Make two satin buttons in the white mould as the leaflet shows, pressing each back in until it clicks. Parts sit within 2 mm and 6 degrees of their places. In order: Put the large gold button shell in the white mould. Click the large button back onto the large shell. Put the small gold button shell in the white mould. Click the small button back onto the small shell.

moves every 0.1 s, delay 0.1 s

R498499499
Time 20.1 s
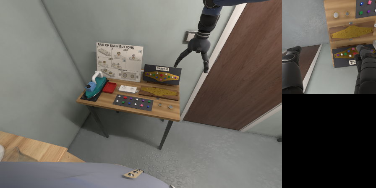C548 R576602398500600500409500542152t500408677i515590678m485590678e628486305

B503501504
B512503513
B523506525
B531508534
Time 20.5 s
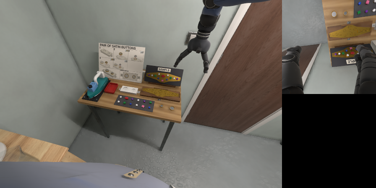C548 R576601399500600501409499542152t500408677i515590678m485590678e628486304

B534510538
B532509536
B527507530
B518505519
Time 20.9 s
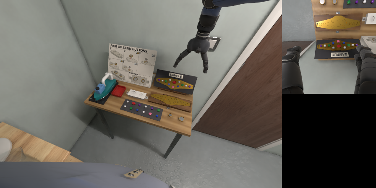C549 R576603397500600500409500542152t500408677i515590678m485590678e628486300

R500495495
hold
hold
hold
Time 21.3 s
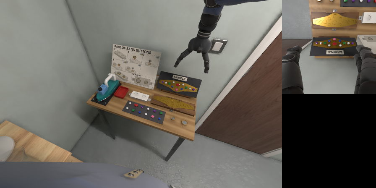C548 R577601397500600500409500542152t500408677i515590678m485590678e628485304

hold
R499500501
hold
R499497498
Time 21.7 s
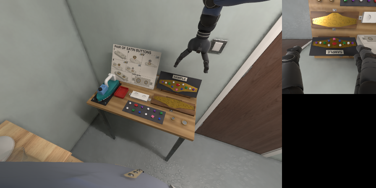C548 R577602398500600500409500542152t500408677i515590678m485590678e628486304

hold
hold
hold
hold
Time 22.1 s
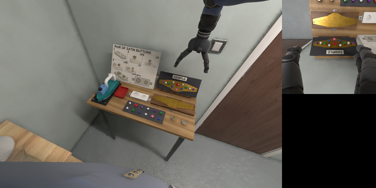C548 R577601398500600500409500542152t500408677i515590678m485590678e628486304

hold
hold
R498502493500498500500t500507500i500494500m500494500
R497507486500495500500t500512500i500488500m500488500
R496512478500493500500t500511500i500489500m500489500
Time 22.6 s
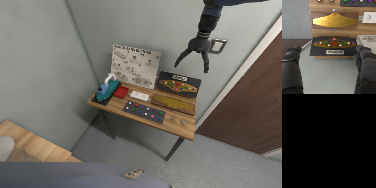C548 R577602397500600500409500541152t500410677i515589678m485589678e628486304

R495516472500491500500t500509499i500490499m500490499
R495520466500488500500t500507499i500489499m500489499e516506490
R495523462500486500500t500506500i500489500m500489500e516505489
R495524461500486500500t500506500i500488500m500488500
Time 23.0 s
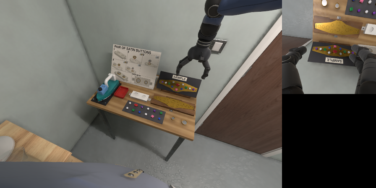C548 R575609386500600500404500528126t500424677i515573678m485573678e634487300

R495524461500487500500t500507500i500487500m500487500
R494524461499486500500t500508500i500488500m500488500
R494524460499486500500t500508500i500488500m500488500e514509492
R494524460500486500500t500509500i500488498m500488498e513508492
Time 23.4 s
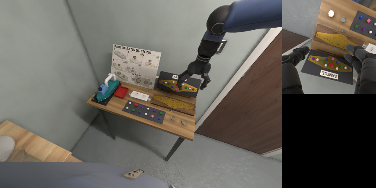C548 R573620369500600501400500507103t500432677i515558678m485558678e641490296

R494523461500486501500t500509500i500488494m500488494e514510492
R495524461499487500500t500509500i500488488m500488488e513513495
R496526462499487500500t500510500i500488485m500488485e512515497
R495530466500488500500t500510499i500496493m500496493e510517500
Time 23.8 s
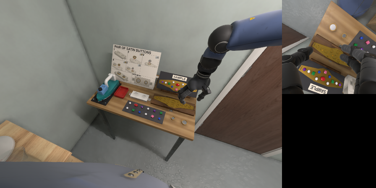C548 R571631352500600501401500487076t500443677i515541672m485541672e646494293

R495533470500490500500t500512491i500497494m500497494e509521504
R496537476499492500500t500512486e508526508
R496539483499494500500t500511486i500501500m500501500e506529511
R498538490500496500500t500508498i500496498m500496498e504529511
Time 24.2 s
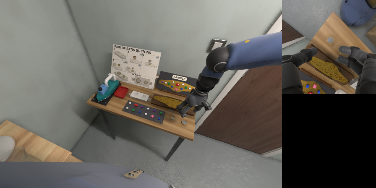C548 R570646340500600500404500471054t500459669i515534661m485534661e649502295

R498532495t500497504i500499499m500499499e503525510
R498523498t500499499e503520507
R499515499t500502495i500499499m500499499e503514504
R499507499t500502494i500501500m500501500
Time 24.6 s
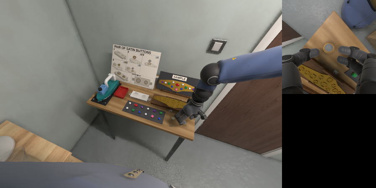C548 R569661337500600500405500468049t500462666i515533660m485533660e649512300

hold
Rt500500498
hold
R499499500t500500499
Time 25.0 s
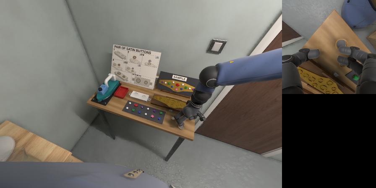C548 R570663337500600500405500468047t500464659i515534660m485534660e649514301

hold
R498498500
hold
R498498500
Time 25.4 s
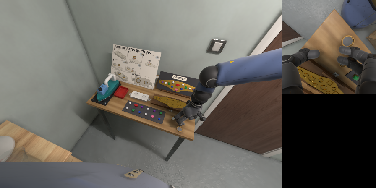C548 R569663337500600500405500468047t500464659i515534660m485534660e649514301

hold
hold
R493499493
R486499486
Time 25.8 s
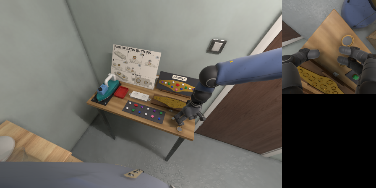C548 R569663337500600500405500468047t500464659i515534660m485534660e649514301

R480499480
R477499477e492502509
R480499479e492501508
R485499485e496501505
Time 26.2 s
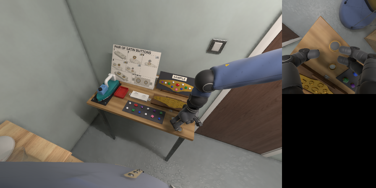C548 R562663330500600500405500468047t500464659i515534660m485534660e646514304

R492499492e501502501
Re502502499
hold
hold
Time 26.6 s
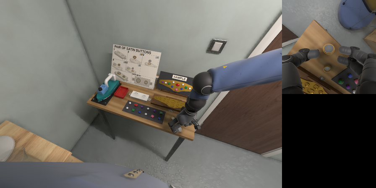C548 R559662326500600500405500468047t500464659i515534660m485534660e644514306

R498502499
R498506499t500503500i500496500m500496500
R499510500t500504500i500495500m500495500
R500511500
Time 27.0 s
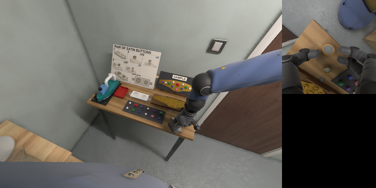C548 R558664326500600500405500468044t500466659i515532660m485532660e644515307

R499510499i500499500m500499500
R499506499t500504499i500499499m500499499
R499502500500500500500t500501500i500499500m500499500
Rt500502499i500498499m500498499
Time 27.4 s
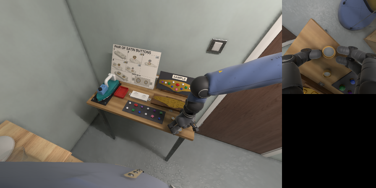C548 R559668326500600500405500468037t500470658i515529659m485529659e644519308

Rt500503499i500496500m500496500
Rt500501500i500500501m500500501
Rt500502500i500499500m500499500
Rt500503501i500496501m500496501
Rt500504501i500495500m500495500
Ri500495500m500495500
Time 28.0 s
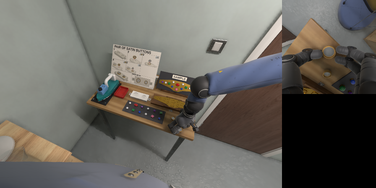C548 R559668326500600500405500468031t500473658i515526660m485526660e644520308

Rt500499500i500499500m500499500
Rt500501499i500499499m500499499
Rt500503498i500497499m500498499
Rt500504498i500496498m500497498
hold
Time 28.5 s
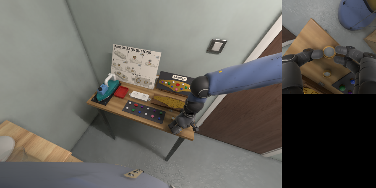C548 R559668326500600500405500468028t500474659i515524660m485524660e644520308

Rt500505498i500495498m500495498
hold
hold
R498490499e502491496
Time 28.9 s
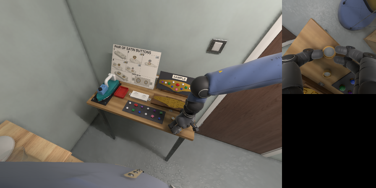C548 R559668326500600500405500468027t500474659i515524660m485523660e644520308

R497480501e500484494
R492475507e497481496
R485476514e491482502
R474480525e480486513
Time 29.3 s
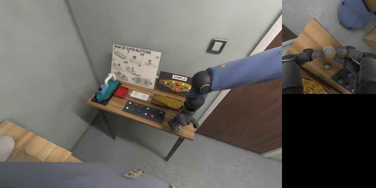C548 R557662327500600500405500468027t500474659i515524660m485523660e643514307

R465488533e470495523
R460494538e467501527
R459498539e466503527
R460499539e464505526
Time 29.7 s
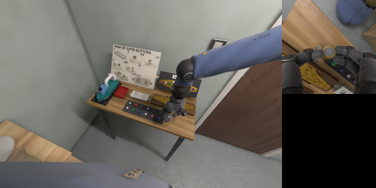C548 R542656342500600500405500468027t500474659i515524660m485523660e630510316

R460499539e464507525
R459499539e464507523
R459499539e463507522
R460499539e463508520
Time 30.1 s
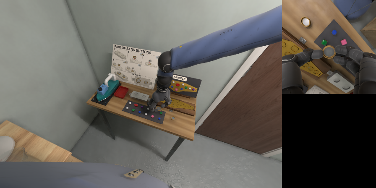C548 R526656359500600499405500468027t500474659i515524660m485523660e613512327

R460498539e461508519
R460499538e460510518
R459499539e458510517
R459500539e458509515
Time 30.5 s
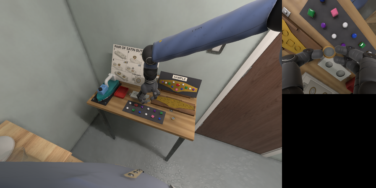C548 R509656376500600499405500468027t500474659i515524660m485523660e596515336

R460500538e457510514
R463502536e459512512
R467504532e463513510
R477507522
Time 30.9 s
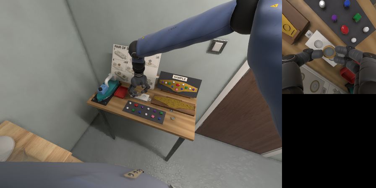C548 R493657393500600499405500468027t500474659i515524660m485523660e577518342

R486508513
R495506505
hold
hold
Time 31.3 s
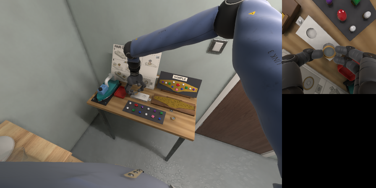C548 R488660398500600499405500468027t500474659i515524660m485523660e568523344

hold
R499499499
hold
hold
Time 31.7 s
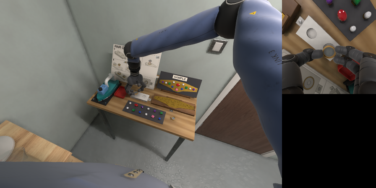C548 R488660398500600500405500468027t500474659i515524660m485523660e568523344

R500499498
hold
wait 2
R499500499m500496499
R499502499
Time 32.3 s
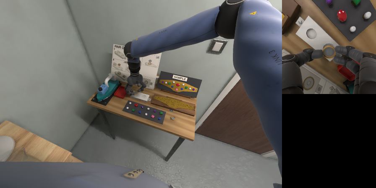C548 R488660398500600500405500468027t500474659i515524660m485523660e569523344

R499503500
R500503500
R500503499
R500503499
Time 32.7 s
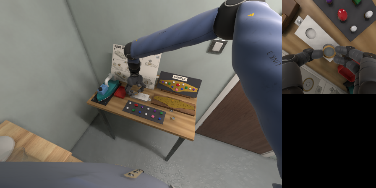C548 R488662398500600500405500468027t500474659i515524660m485523660e568524344

R499503499
R499503499
R499503499
R500502499
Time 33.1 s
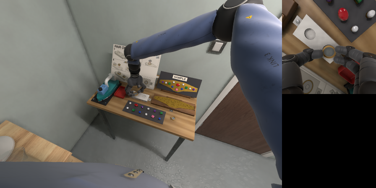C548 R488664398500600500405500468027t500474659i515524660m485523660e568525345

R500501499
R499501499
R499501499
R499501499
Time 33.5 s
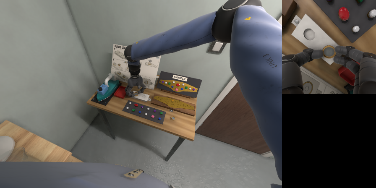C548 R488665398500600500405500468027t500474659i515524660m485523660e568526345

R499502499
R500499499
R499499499
hold
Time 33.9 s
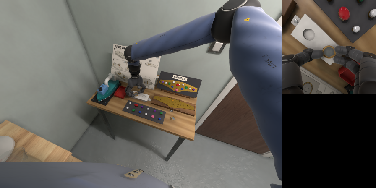C548 R488665398500600500405500468027t500474659i515523660m485523660e568527345

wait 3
Ri500497499m500497499
Rt500502499i500498500m500499500
Rt500499500i500501500m500501500
R499498499t500498500i500502500m500502500
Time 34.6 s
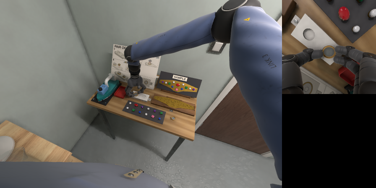C548 R488665398500600500405500468027t500474659i515523660m485523660e568527345

Rt500497500i500504500m500504500
Rt500496500i500505500m500505500
R500499500
Rt500499500
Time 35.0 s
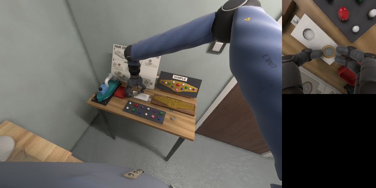C548 R488665398500600500405500468035t500470659i515528660m485527660e568527345

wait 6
R499498499
R500491499
R500483499t500503500i500498500m500498500
R507475499500501500500t500506500i500495500m500494500
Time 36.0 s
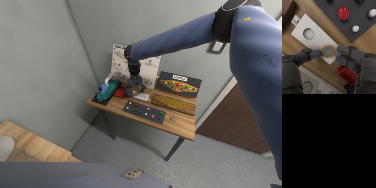C548 R488664398500600500405500468037t500470659i515529660m485529660e568526345

R517471498500503500500i500495500
R531472496500506500500i500495500m500494500
R543477495500508500500t500502500i500495500e539483488
R551484495500509500500t500502500m500497500e543488487
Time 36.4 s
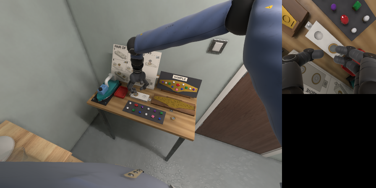C548 R495653397500600501404500472026t500475659i515524660m485523660e577519342

R553488495500509500500t500503500e545492486
R553491495500509500500t500500499i500499499m500498499e545495485
R553491497501510500500t500499500i500499500m500500499e544495483
R552489499501510500500t500501500e541495482
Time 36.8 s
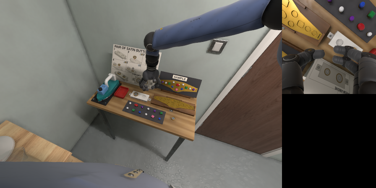C548 R517648395500600501401500486020t500477659i515520660m485520660e596514335

R552487501500510499500m500501500e537495482
R551486505500510499500e532495483
R550485509500510499500e529494483
R544483516500510500500e521495487
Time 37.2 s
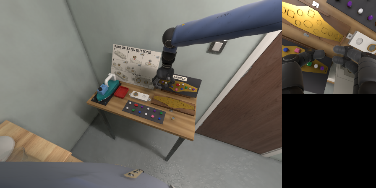C548 R540643396500600503400500501020t500478659i515520660m485520660e613510327

R537481524501510500500
R530480533501509499500
R524481541501509499500
R521484546500509499500e481504512
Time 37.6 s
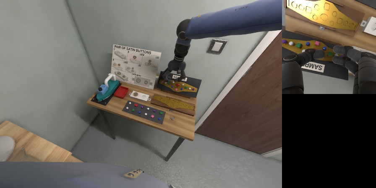C548 R557635406500600504401499515019t500478659i515520660m485520660e619508323

R520488548501509499500e476506515
R518492546501509499500e475510516
R516495542501509499500e475514517
R512497534502507499500e478513515
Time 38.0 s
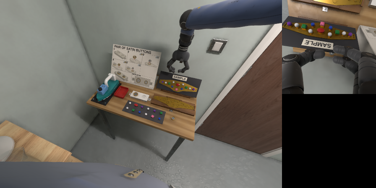C548 R567630426500600503404499529019t500478659i515520660m485520660e611510327

R508499524502504499500
R503499512501502499500
R500498504501501499500
hold
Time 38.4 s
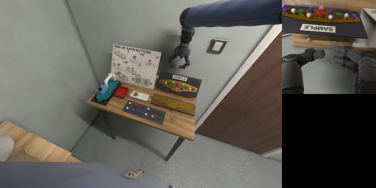C548 R572630437501600504407499536019t500478659i515520660m485520660e604513332

hold
R498502499t500498500i500502500m500502500
R499504500500500499500t500490501i500511500m500510501
R500506501500500498500t500484504i500519507m500518507
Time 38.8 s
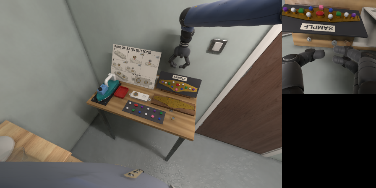C548 R572630437501600505407500536019t500478659i515520660m485520660e604513332

R500507501500500498500t500482512i500520516m500520516
R500510501500500498500t500475516i500526516m500526516
R501511501499500497500t500475512i500527510m500527510
R502513502499501497500t500472506i500521503m500520503
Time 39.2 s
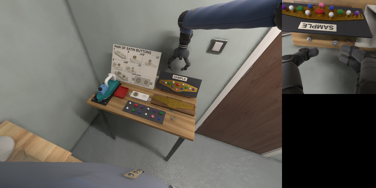C548 R572634438504600504407502536067t500456671i515545675m485545675e602516333

R502514503500501497500i500517500m500517500
R502516503500500496500
R501517502499500496500
R501516502499500496500m500502500
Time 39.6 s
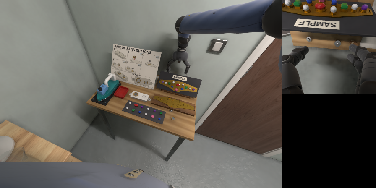C548 R574640439508600503407507536118t500428677i515569678m485569678e598520336

R502514502500500496500
R501512502500500497500
R501511501500501498500
R501509501500501498500
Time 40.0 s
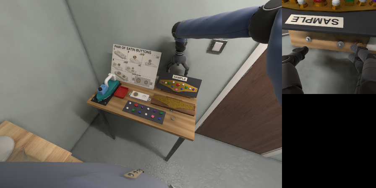C548 R575647440513599502408511536120t500428677i515570678m485571678e593525339

R500507501500500498500
R499505501500500498500e488507505
R499503500
hold
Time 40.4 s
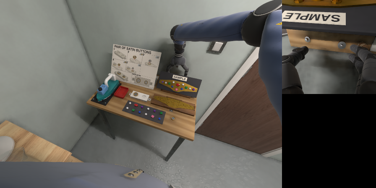C548 R576651441515599501408514537120t500428677i515570678m485571678e591527340

hold
R500499499
hold
hold
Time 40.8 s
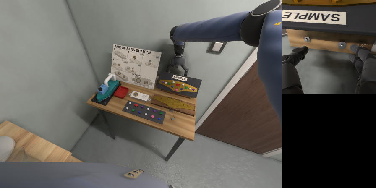C548 R576652441516599501408514537120t500428677i515570678m485571678e590528340

hold
R499504499499500500500
R500509499498500500500
R499513499
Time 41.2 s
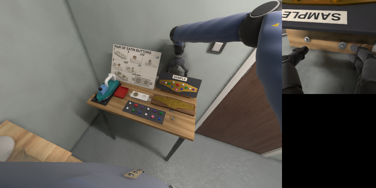C548 R576653441516599500408514537120t500428677i515570678m485571678e590528341

R499514500
R499515499
R499514499
R498510499
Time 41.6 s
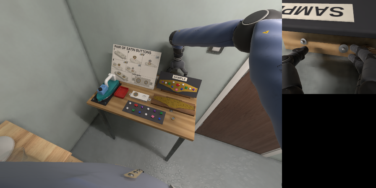C548 R576660441516599499408515537120t500428677i515570678m485571678e589533342

R498506499
R500503499
R501502498
R503501497
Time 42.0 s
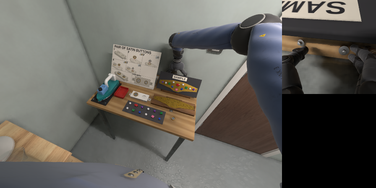C548 R577663441515599500408515537121t500428677i515571678m485571678e589536342

R505501495i500499501
R507500494i500497501
R509500493
R510500492i500495501
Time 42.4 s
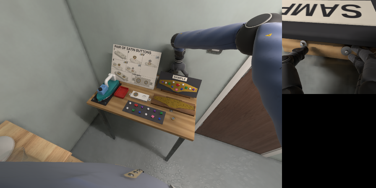C548 R579663440515599500408514537122t500428677i515574677m485571678e592535341

R510500492i500494501
R508500493i500494501
R507499494i500494501e500500500
R504496496i500494501
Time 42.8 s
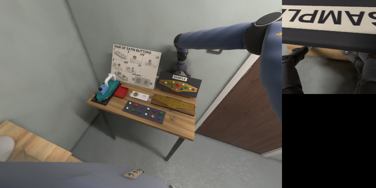C548 R583663437515599500408514537121t500428677i515572678m485571678e597534339

R501492498t500503500i500493501m500495500
R499489499t500511500i500489500m500487500
R498489499t500511500i500489500m500487500
R498493500t500509500i500489500m500487501
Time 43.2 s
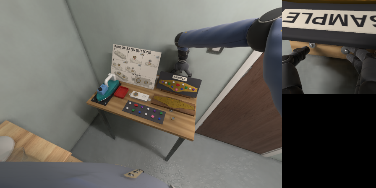C548 R584660436516599500408515537105t500434677i515561678m485563678e597531339

R497497501501499500500t500505500i500489500m500487500
R495497502501499501500t500505500i500489497m500488498
R493495503501499502500t500507500i500488492m500488492
R490494504502498503500t500509500i500488486m500488486
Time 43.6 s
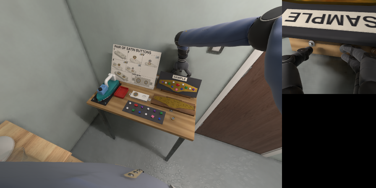C548 R583659437514599501408513536082t500442677i515547677m485547677e598530338

R489495504502497503500t500509499i500488485m500488485
R489496505503497504500t500511491i500489490m500489490
R488496506503497504500t500512486i500490495m500490495
R489496505503498504500t500512485i500491499m500491499
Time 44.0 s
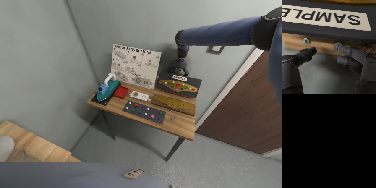C548 R578657440509599505406507533054t500456672i515531661m485531661e600530338

R489497505502498504500t500511490i500495500m500495500
R491497504502498503500t500508495i500495500m500495500
R491497503502498502500t500506499i500495500m500495500
R493498502501499502500t500505500
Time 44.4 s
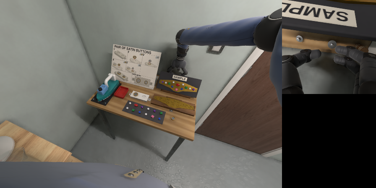C548 R574656442505600508405502530032t500469658i515524660m485524660e601530337

R495499502t500504500
R497499501501500501500t500507500
Rt500505500
Rt500500499
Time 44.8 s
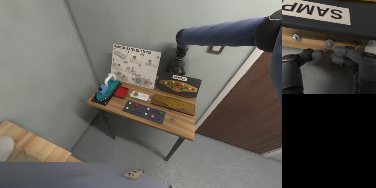C548 R573656443503600509404500529023t500475659i515521660m485521660e602531337

Rt500500499i500498499m500498499
Rt500502500i500499500m500499500
Rt500502500
R499501499t500504499i500497499m500498499
R499504499500499500500t500501500i500501500m500501500
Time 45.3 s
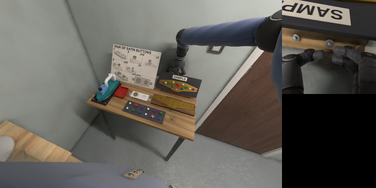C548 R573656443502600509404500529020t500478658i515520660m485520660e602531337

R499510500500498499500i500501500m500501500e494508503
R498516501501497499500e494512504
R497518501i500499500m500499500e493515505
R498518500501498500500t500502499i500498499m500498499
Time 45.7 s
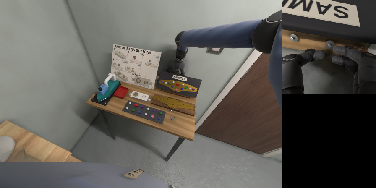C548 R573661443503599510404500527019t500479658i515520660m485520660e601533337

R498514500t500501500i500499500m500499500
R499510499500499500500t500503499i500498499m500498499
R499505499t500504499i500497499m500497499
Rt500500501i500500501m500500501
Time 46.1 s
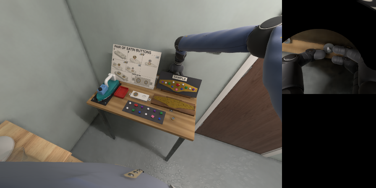C548 R573667444503599510403500525016t500480658i515518659m485518659e601537338

R499499499t500501500i500499500m500499500
Rt500499501i500501501m500501501
Rt500502500i500498500m500498500
Rt500504501i500496501m500496501
hold
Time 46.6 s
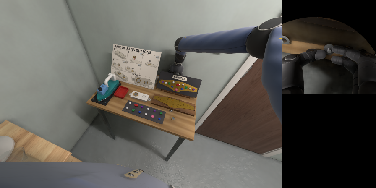C548 R573668444502599510403500524012t500483658i515517660m485517660e601537338

Rt500504500i500495500m500495500
Rt500504500i500495500m500495500
Rt500499500i500499500m500495500
Rm500495500
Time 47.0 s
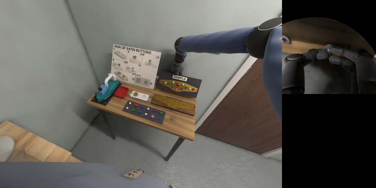C548 R573668444502599510403500524003t500486659i515513661m485511660e601537338

Rt500502498i500497498m500500499
Rt500505497i500496497m500499498
Rt500507497i500495497m500498498
Rt500506497i500494497
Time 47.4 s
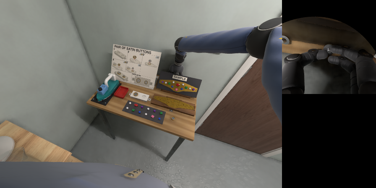C548 R573668444502599510403500524002t500486658i515513660m485508659e601537338

hold
Ri500492497
hold
R498497499t500506497
R498490499
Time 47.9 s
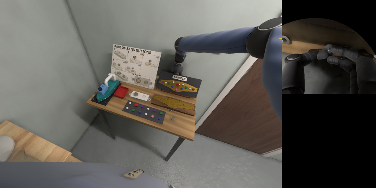C548 R573668444502599510403500524001t500487658i515513661m485506658e601537338

R499480500501501500500
R499465500500502500500
R499454499500503500500i500491495m500498499
R498447499500504500500e495471497
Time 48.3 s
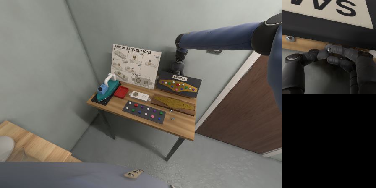C549 R573663443503599511403500525000t500487658i515514661m485506658e602532337

R499447498499504500500
R499451499499504500500
R499460499499503500500
R498471497
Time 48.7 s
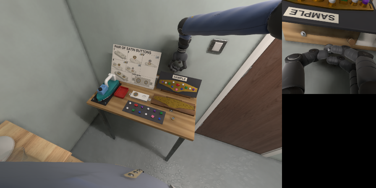C548 R573639443503599510405499531000t500487659i515514661m485505657e603519334

R496482492
R492489480
R487493467500499500500e517488489
R482497457500498500500e521488486
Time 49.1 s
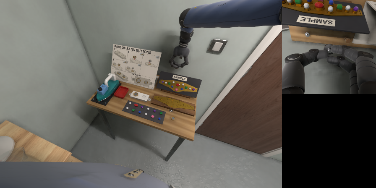C549 R571630439503599510405500532000t500487659i515514661m485505657e605513331

R479500451e523492486
R478506449499498500500e521497488
R478510450499498500500e518499490
R476516453499498500500
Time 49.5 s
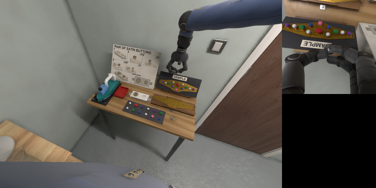C548 R563631420503599511405500530000t500487659i515514661m485505657e615507324

R474518458499498500500
R467520465
R459519473499498501500e488511511
R452517481
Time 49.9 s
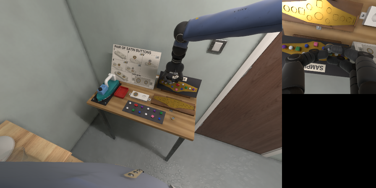C548 R552638402503599511404500528000t500487659i515514661m485505657e619510323

R447515488500498500500
R445513493500498500500
R445512496499498500500e462512521
R445510499500498500500e459511520
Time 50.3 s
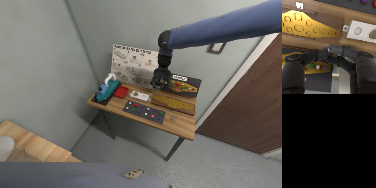C548 R530646397503599510403500525000t500487659i515514661m485505657e608514331

R445509502500498500500e457512519
R445510502500498500500e458513517
R446511503501498501500e457515516
R450513503501498501500
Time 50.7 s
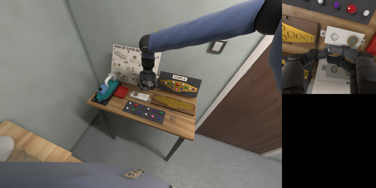C548 R507650397503599510402501522000t500487658i515514661m485505657e589518339

R457514503501498500500
R471515502
R484513501t500505498i500490494
R494507500
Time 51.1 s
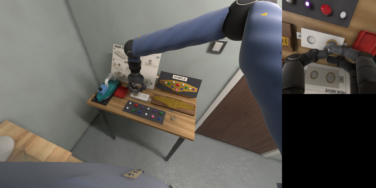C548 R490657399503599510402501520000t500487658i515514661m485505657e574525344

hold
hold
hold
hold
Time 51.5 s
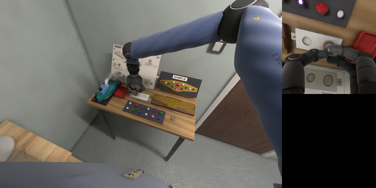C548 R488659399502599511402500520000t500487659i515513661m485505657e572527344

hold
R500499499
R501499499
hold
hold
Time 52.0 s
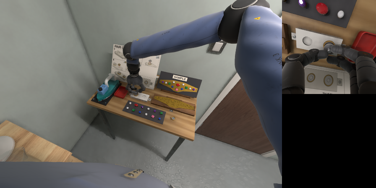C548 R488659399502599511402500520000t500487659i515513661m485505657e573527344

hold
R500500499
R500502499
R500503499
R500504500
R500504500
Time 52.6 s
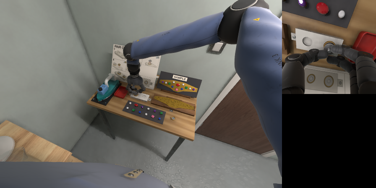C548 R489660399502599511402500520000t500487659i515513661m485505657e573527344

R499504499
R499503499
R499502499
R500502499
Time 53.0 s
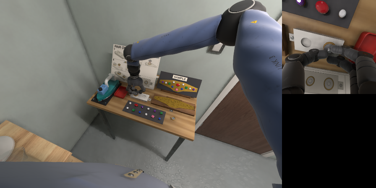C548 R489662399502599511402500520000t500487659i515513661m485505657e573529345

R500502499
R499502499
R499503499
R499504499e497503501
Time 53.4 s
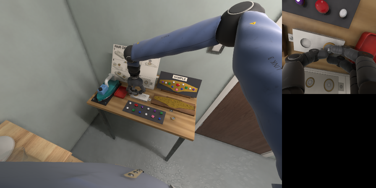C548 R489663399502599511402500520000t500487659i515513661m485505657e573530345

R499505499e497503501
R499506499
R499507499
R500507499
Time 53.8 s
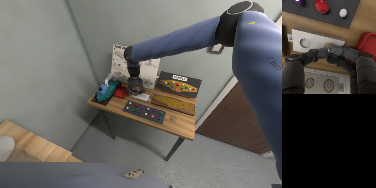C548 R489664399502599511402500520000t500487659i515513660m485505657e572530345

R500508499
R499499499t500507497i500492498
hold
hold
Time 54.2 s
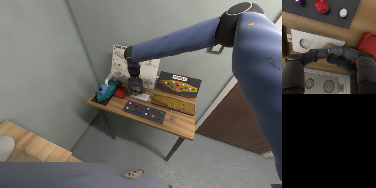C548 R489664400502599511402500520000t500487659i515514660m485505657e572530345

hold
hold
hold
R500500499t500504498i500495498
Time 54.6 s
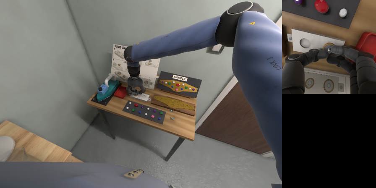C548 R489664399502599511402500520000t500487659i515514660m485505657e573530345

R500499499t500501500i500499500
Rt500499500i500501500m500501500
Rt500497500i500503500m500503500
R499498499t500495500i500504500m500505500
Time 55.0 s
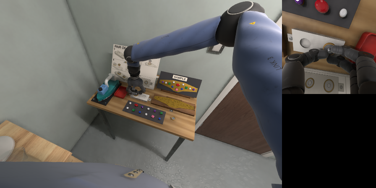C548 R489664399502599511402500520000t500487659i515514661m485505657e573530345

R499497499t500499500i500501500m500501500
R499491499t500494500i500506500m500509501
R501485498t500487500i500513500m500517502
R508484492499498500500t500486500m500518502
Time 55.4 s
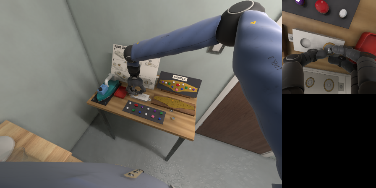C548 R489663399502599511402500520006t500484659i515517660m485508657e573529345

R517487485499496500500i500507500m500514502
R528491476499495500500m500507501e532488491
R535494470498494500500e537488489
R539496467497492500500e541490487
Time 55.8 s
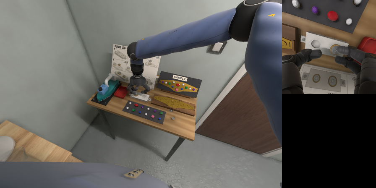C548 R496657393502599510401500515036t500470659i515529661m485528660e582523342

R540498466497492500500e542494486
R541499465497492500500e543494484
R541499465497492500500e540494483
R540499465497492499500e539494482
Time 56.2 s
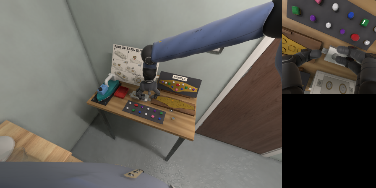C548 R513657379500600507400500503037t500469659i515529661m485528660e599519336

R540500465497492499500e540494480
R540500466497492500500e540495478
R540499466497493500500e539495477
R540500466497493499500e538496476
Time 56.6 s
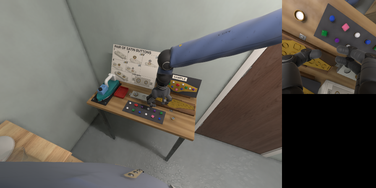C548 R530657364500600505400500491037t500469659i515529661m485528660e617515327

R538501466497492499500e536498476
R535506469497493499500e533502478
R529509474498494500500e526505482
R519513483498496500500
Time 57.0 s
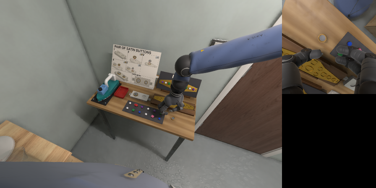C548 R547658350500600501402500480037t500469659i515529661m485528660e632514316

R510512491499498499500
R503508497
hold
hold
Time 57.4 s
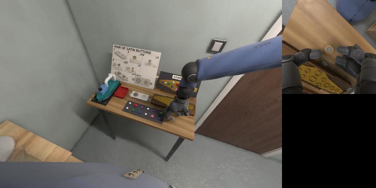C548 R552663345500600500403500476037t500469659i515529661m485528660e636517314

hold
hold
hold
R498499500
hold
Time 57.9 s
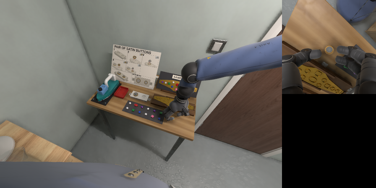C548 R553663345500600500403500476037t500469659i515529661m485528660e636517314

hold
hold
R499502500
R499506500t500505500i500496500m500496500
R498509500t500505499i500498499m500499500
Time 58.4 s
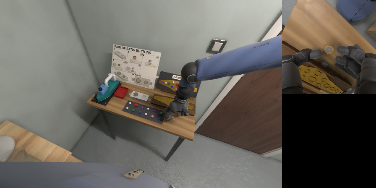C548 R553664345500600500403500476037t500469659i515529661m485528660e636518314

R498510500t500504500i500497500m500497500
R499509499t500501499i500499499m500500499
R499506499t500502499i500498499m500498499
Rt500499500i500499500m500499500
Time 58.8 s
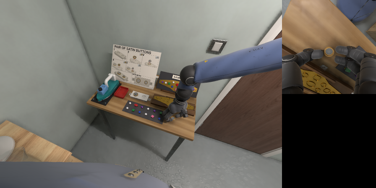C548 R553668345500600500403500476029t500474658i515526660m485526660e636521315

Rt500501500i500498500m500498500
Rt500499500i500500501m500500501
Rt500502500i500498500m500499500
Rt500504500i500495500m500496500
Rm500495500
Rt500504500i500495500
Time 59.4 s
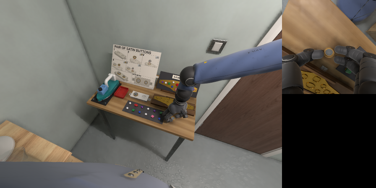C548 R552669345500600500403500476025t500476658i515523660m485524660e636522316

Ri500495500m500496500
Rt500503500i500495500m500495500
Rt500499500i500500499m500499500
Rt500501498i500499498m500499498
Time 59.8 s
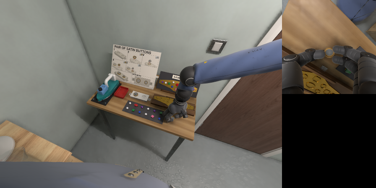C548 R552669345500600500403500476018t500479659i515518660m485520660e636522316

Rt500503497i500497498m500497498
Rt500502498i500499499m500499499
Rt500503499i500498500m500498500
hold
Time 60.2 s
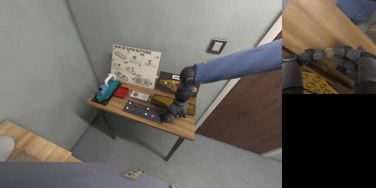C548 R552669345500600500403500476018t500478658i515518660m485519660e636522316

Ri500497499m500497499
hold
R499498500
R499491500
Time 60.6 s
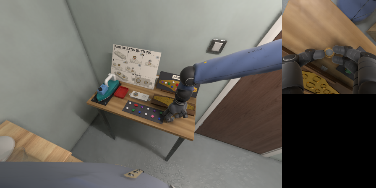C548 R552669345500600500403500476018t500478658i515518660m485519660e636522316

R498483500
R493477504500499500500e497484497
R488476509e491483501
R479480519500498500500e482487509
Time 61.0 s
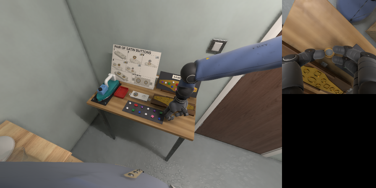C548 R551663346500600500403500476018t500478658i515518660m485519660e635517315

R470486527500497500500
R464492532500496500500
R462497533500496500500e466503523
R462499534500496500500e463504523
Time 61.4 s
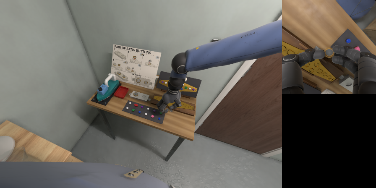C548 R541657357500600500404500472018t500478658i515518660m485519660e625514321

R462499534500496500500e462505522
R462498534500496500500e462506521
R462499534501497500500t500504499e464507519
R462500534501497500500e462508518
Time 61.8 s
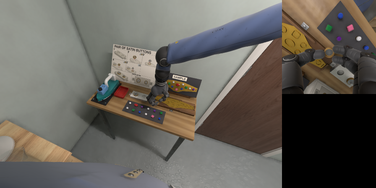C548 R527656370500600499406500467018t500478658i515518660m485519660e608515331

R463501533501496500500t500504498m500496498e461509517
R466503531501496500500i500496498e464509515
R471506526501497500500t500505497e468512513
R480509517e479512509
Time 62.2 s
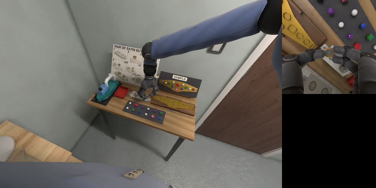C548 R510657386500600499408500461018t500478659i515518660m485519660e591518338

R489510509e488512506
R496506503e498506502
hold
hold
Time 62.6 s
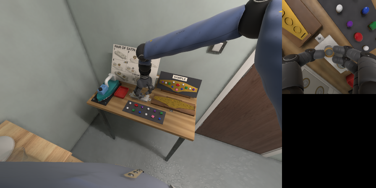C548 R504661391500600499408500460018t500478659i515518660m485519660e584521341

hold
R499499500
R499501500
R499503499
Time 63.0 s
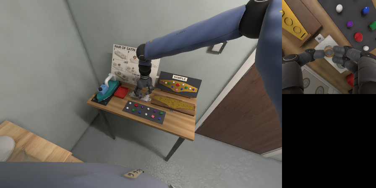C548 R504661391500600500408500460018t500478659i515518660m485519660e584521341

R499504499
R499504499
R499504499
R499504499
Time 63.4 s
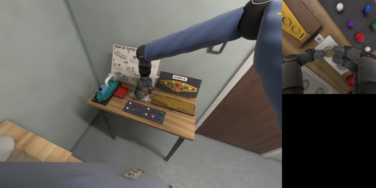C548 R504663391500600500408500460018t500478659i515518660m485519660e584523341

R500503500
hold
R499501499
R499501499
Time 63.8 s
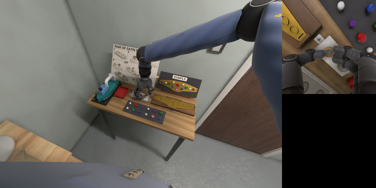C548 R504665391500600500408500460018t500478659i515518660m485519660e584524341

R499502499
hold
R499499499
hold
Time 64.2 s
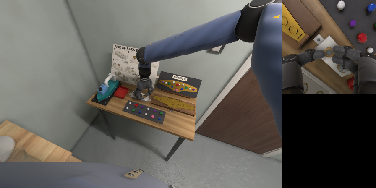C548 R504666391500600500408500460018t500478658i515518660m485519660e584525342

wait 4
Ri500497499
Rt500502499i500498499m500498499
Rt500499500i500501500m500501500
Rt500498500i500502500m500502500
Rt500497500i500503500m500503500
Rt500496500i500506500m500504500
hold
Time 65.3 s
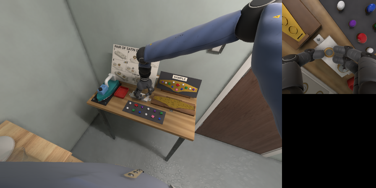C548 R504666391500600500408500460020t500477658i515519660m485521660e584525342

hold
Rm500501500
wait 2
R499498499
hold
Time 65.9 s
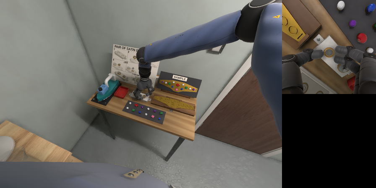C548 R504666391500600500408500460028t500474658i515525660m485524660e584525342

R500492500
R500484500t500502500i500499500m500499500
R505476499
R513471498500502500500t500503499i500498499m500498499
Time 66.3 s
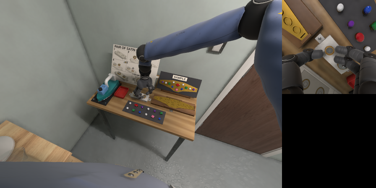C548 R505661391500600500408500460027t500474658i515524660m485524660e585522341

R527472499501505500500t500503500i500496500m500497500
R540477498501508500500t500501500i500499500m500499500e535485485
R549483498500509500500t500502499i500498499m500498499e541488482
R552486499500510500500t500499500i500499500m500499500e542492481
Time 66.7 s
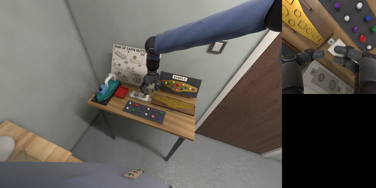C548 R516652391500600501406500466022t500477658i515522660m485522660e596515336

R552490498500510500500t500501500i500498500m500498500e541496481
R551490499501510500500t500499501i500500501m500500501e539496480
R551489501501510500500t500502500i500499500m500498500e536496480
R551488503500510499500t500501500m500499500e533496480
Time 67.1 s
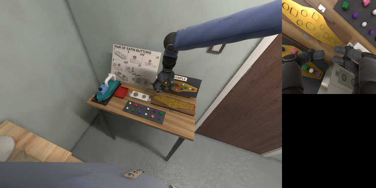C548 R541646390499600502402500483021t500477658i515521660m485521660e613511327

R551487505500510499500t500502499i500498499m500498499e530496480
R550487507501511500500t500500501i500500501m500501500e528497480
R549485510501511500500t500500501i500500501
R547484514501510499500m500501501
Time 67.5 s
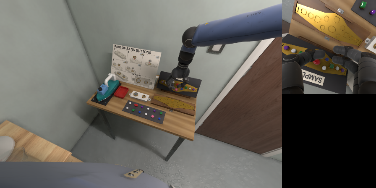C548 R563641393499600504400499498019t500479658i515520660m485520660e627509317

R544482520500510499500
R541481526501510499500e505497495
R537482532501510499500e499498500
R534484537501510499500e493502506
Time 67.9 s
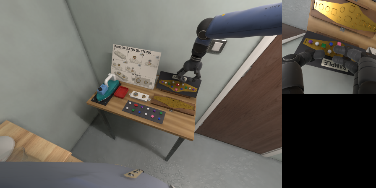C548 R582634403500600504401500513019t500478659i515520660m485520660e634507312

R530489541501510499500e487507513
R525493545501510499500e481512519
R519498544501510499500e477516523
R515504541502509499500e476518523
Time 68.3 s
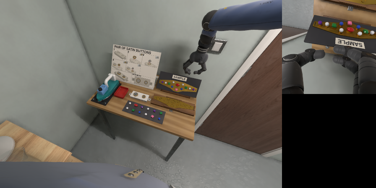C548 R595630421501600505404499528019t500478659i515520660m485520660e629509316

R510509530502506499500
R505512517501503499500
R500509507
R499504501
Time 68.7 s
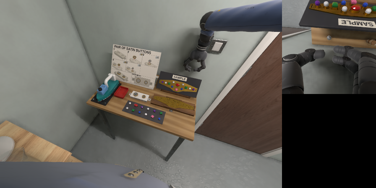C548 R600634432501600505407499536019t500478659i515520660m485520660e621515323

hold
hold
hold
hold
R498503499
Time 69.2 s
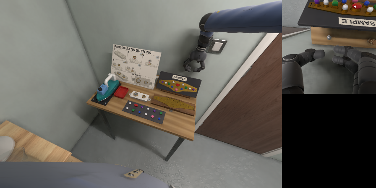C548 R600635432502600506407500535019t500478659i515520660m485520660e621516324

R498508499
R498514499
R498518499
R498524499
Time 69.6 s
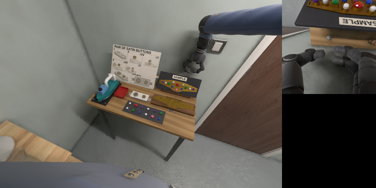C548 R600639432502600506407500535019t500478659i515520660m485520660e621518324

R498529499501501500500
R499532499
R499532499e496523508
R498531500
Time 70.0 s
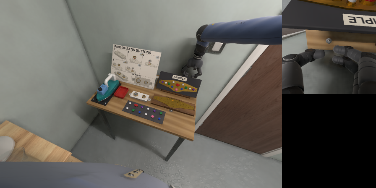C548 R600651432502600506407499536019t500478659i515520660m485520660e622526326

R498529499t500503500i500497500m500497500
R499524499t500502499i500498499m500498499
R499519499t500503500i500497500m500497500
R498513499t500501499i500498499m500498499
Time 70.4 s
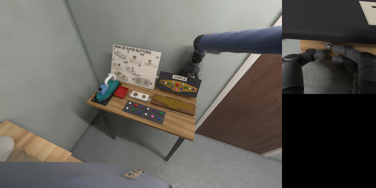C548 R600664432502600506407499536016t500480659i515518660m485519660e621534328

R498507499t500501500i500499500m500499500
R499502500t500501499i500498499m500498499
R499500500t500500501i500500501m500500501
Ri500501500
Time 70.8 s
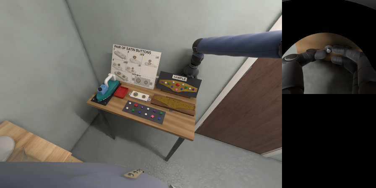C548 R600668432502600506407499536013t500482658i515517660m485517660e621537328

Rt500503500i500496500m500497500
Rt500505500i500495500m500495500
Rt500505500i500495500m500495500
Rt500504500i500495500m500495500
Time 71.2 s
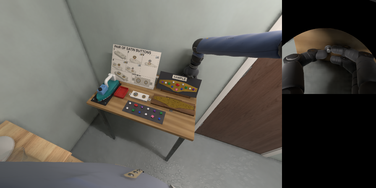C548 R600668432502600506407499536006t500485658i515513660m485514660e621537328

Rt500499500i500499500m500495500
Rt500499500m500498500
R499499499t500502498i500497498m500499499
Rt500505497i500496498m500499498
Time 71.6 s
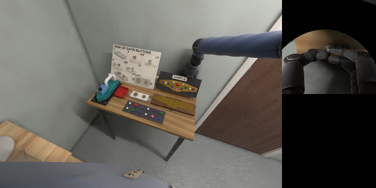C548 R600668432502600506407499536003t500485659i515512661m485509660e621537328

Rt500506496i500495497m500497497
Rm500498498
Rt500506497i500494497m500498499
hold
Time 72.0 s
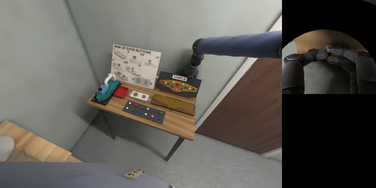C548 R600668432502600506407499536002t500486658i515513660m485507658e621537328

hold
R499489499t500504498i500495498m500501501
R499478498t500502499i500496499m500502502
R499464498500500499500i500496498e496478499
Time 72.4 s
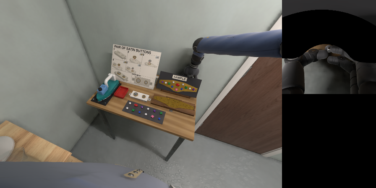C548 R600666432502600507407499536001t500486659i515513661m485507658e622536328

R499454498
R498446499t500503498
R499446499i500496498
R500452500499500500500t500504498i500495498m500499500
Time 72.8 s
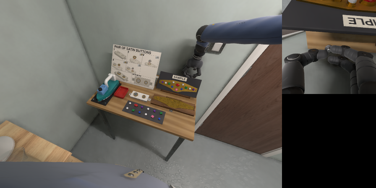C548 R599646431503600507407500536002t500486659i515513661m485508659e622524325

R499460499m500499499e491480500
R497472496t500505497i500494497
R495481491m500499499
R491489479499499500500t500506497i500493497m500498500
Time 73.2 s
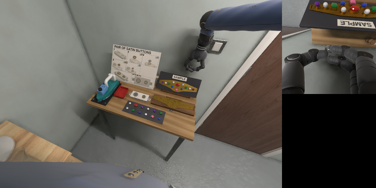C548 R599632431502600506407500536001t500486659i515513661m485507659e622514323

R486493467t500504498i500494498m500500501
R480498457t500503498i500495498
R475502452500499500500t500504498i500494497m500501500e522495482
R469507453e516496486
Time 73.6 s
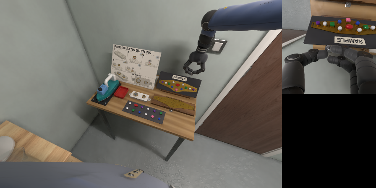C548 R594630418503600506406500535001t500486659i515513661m485507659e630510316

R464510458499499501500t500505497m500499499e510502493
R459515463499498501500i500493497e504508500
R457518468t500506496i500493496e498511506
R453519475499499500500t500505497e490512513
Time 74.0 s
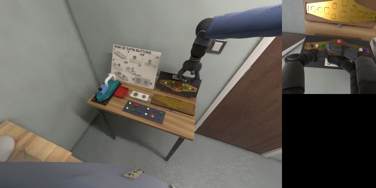C548 R577635399502600507406500533001t500486659i515513661m485506658e635508312

R449517481i500494497e483512518
R446515487499499500500t500503498i500495498m500502501e478513521
R445514491499498501500e475513522
R445512494e471512523
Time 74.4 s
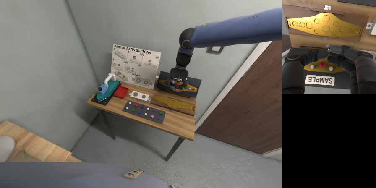C548 R556643392503600506405501532001t500486659i515513661m485507659e628512318

R445511496e467512524
R444511499500499500500e464513524
R443510501501498500500e462513523
R443510502e460514522
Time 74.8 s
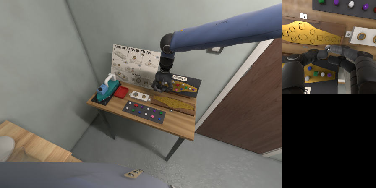C548 R532649391502600506405500530002t500486659i515513661m485508659e613517329

R445511502500499501500e459515521
R450514502
R457515502501499500500
R471516501i500495497
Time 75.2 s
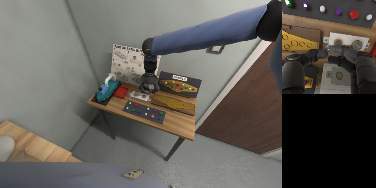C548 R511654392502600505404500529002t500486659i515513661m485508659e596522338

R484513501
R494508500t500504498i500494497m500499500
hold
Rt500503498i500495497
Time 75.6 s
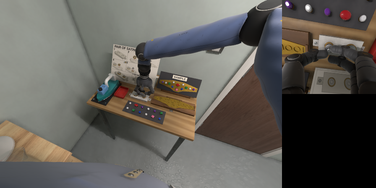C548 R505660393502600506404500528001t500486659i515513661m485508659e589527341

hold
R499499500m500501500
R499501501
R500502503
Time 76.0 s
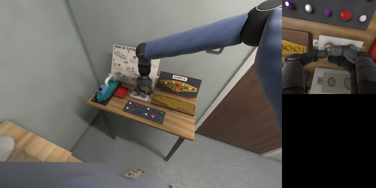C548 R505660393502600506404500528001t500486659i515512661m485508659e589527341

R500503502
R499503500
R499504499
R499504499
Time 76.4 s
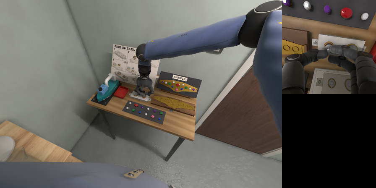C548 R505661394502600506404500528002t500486659i515512661m485508659e589529341

R499504499
R499503500
R499502500
R499502499e497501501
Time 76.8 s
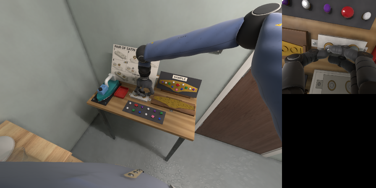C548 R505663394502600506404500528002t500486659i515512661m485508659e589530342

R499503499
R499503499m500499500
R500504499t500504498i500494498m500499499
R500505499t500505498m500498499
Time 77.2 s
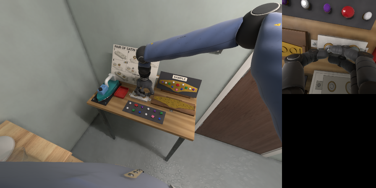C548 R505664394502600506404500528002t500486659i515513660m485508659e588530342

R499506499i500493498
R499507499t500506497m500498499
R499507500i500492497
R499499500
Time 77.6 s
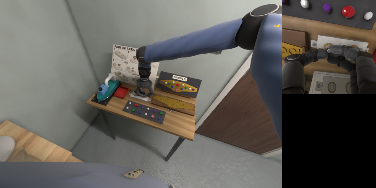C548 R505665394502600506404500528001t500486658i515513660m485506658e588531342

Ri500492498
Rt500507497
hold
hold
hold
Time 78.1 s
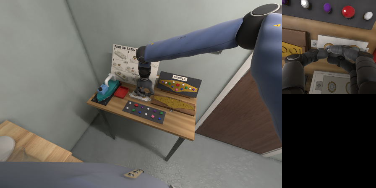C548 R505664394502600506404500528000t500486659i515513660m485506658e588530342

R499500499t500504498i500495498
Rt500501500i500499500
R499499500t500499500i500501500m500501500
Rt500497500i500503500m500503500
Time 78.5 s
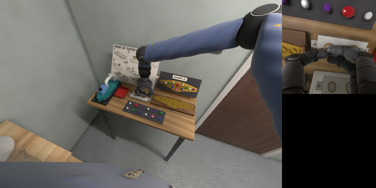C548 R505664394502600506404500528000t500486659i515513661m485506658e588530342

R499498499t500496500i500504500m500505500
R499497499t500493500i500507500m500510501
R499491499t500494500i500505500m500511502
R499483499m500509502
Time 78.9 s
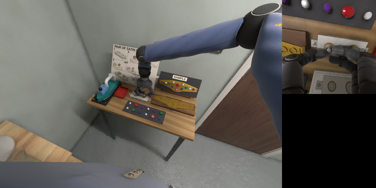C548 R505663394502600506404500528012t500481659i515518660m485513658e588530342

R499473498
R499466496t500498500i500502500m500504501e502478495
R497459493t500490501i500510499m500511500
R497456491t500484502i500518505m500519506
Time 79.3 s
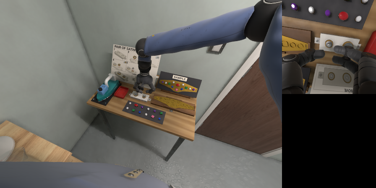C548 R505654393502600507404500528020t500478659i515520661m485519660e590523340

R497460490t500484509i500518511m500519511
R496466490t500486511e501479493
R496475492t500492508i500507506m500507506
R497483494t500493504
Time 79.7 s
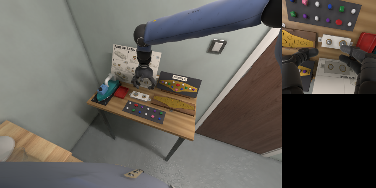C548 R503635389502600507404500528061t500458669i515541671m485541670e591512336

R498491497t500499501
Rt500498501
Rt500502499
hold
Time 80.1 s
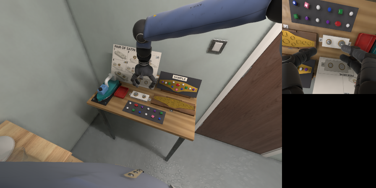C548 R503632388502600507404500528066t500454672i515543672m485543672e592509335

hold
R499499499
hold
hold
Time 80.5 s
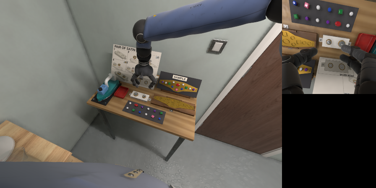C548 R503632388502600506404500528064t500456671i515543672m485543672e592509335

hold
hold
hold
hold
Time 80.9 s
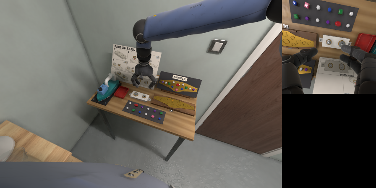C548 R503632388502600506404500528064t500456671i515543672m485543672e592509335

done
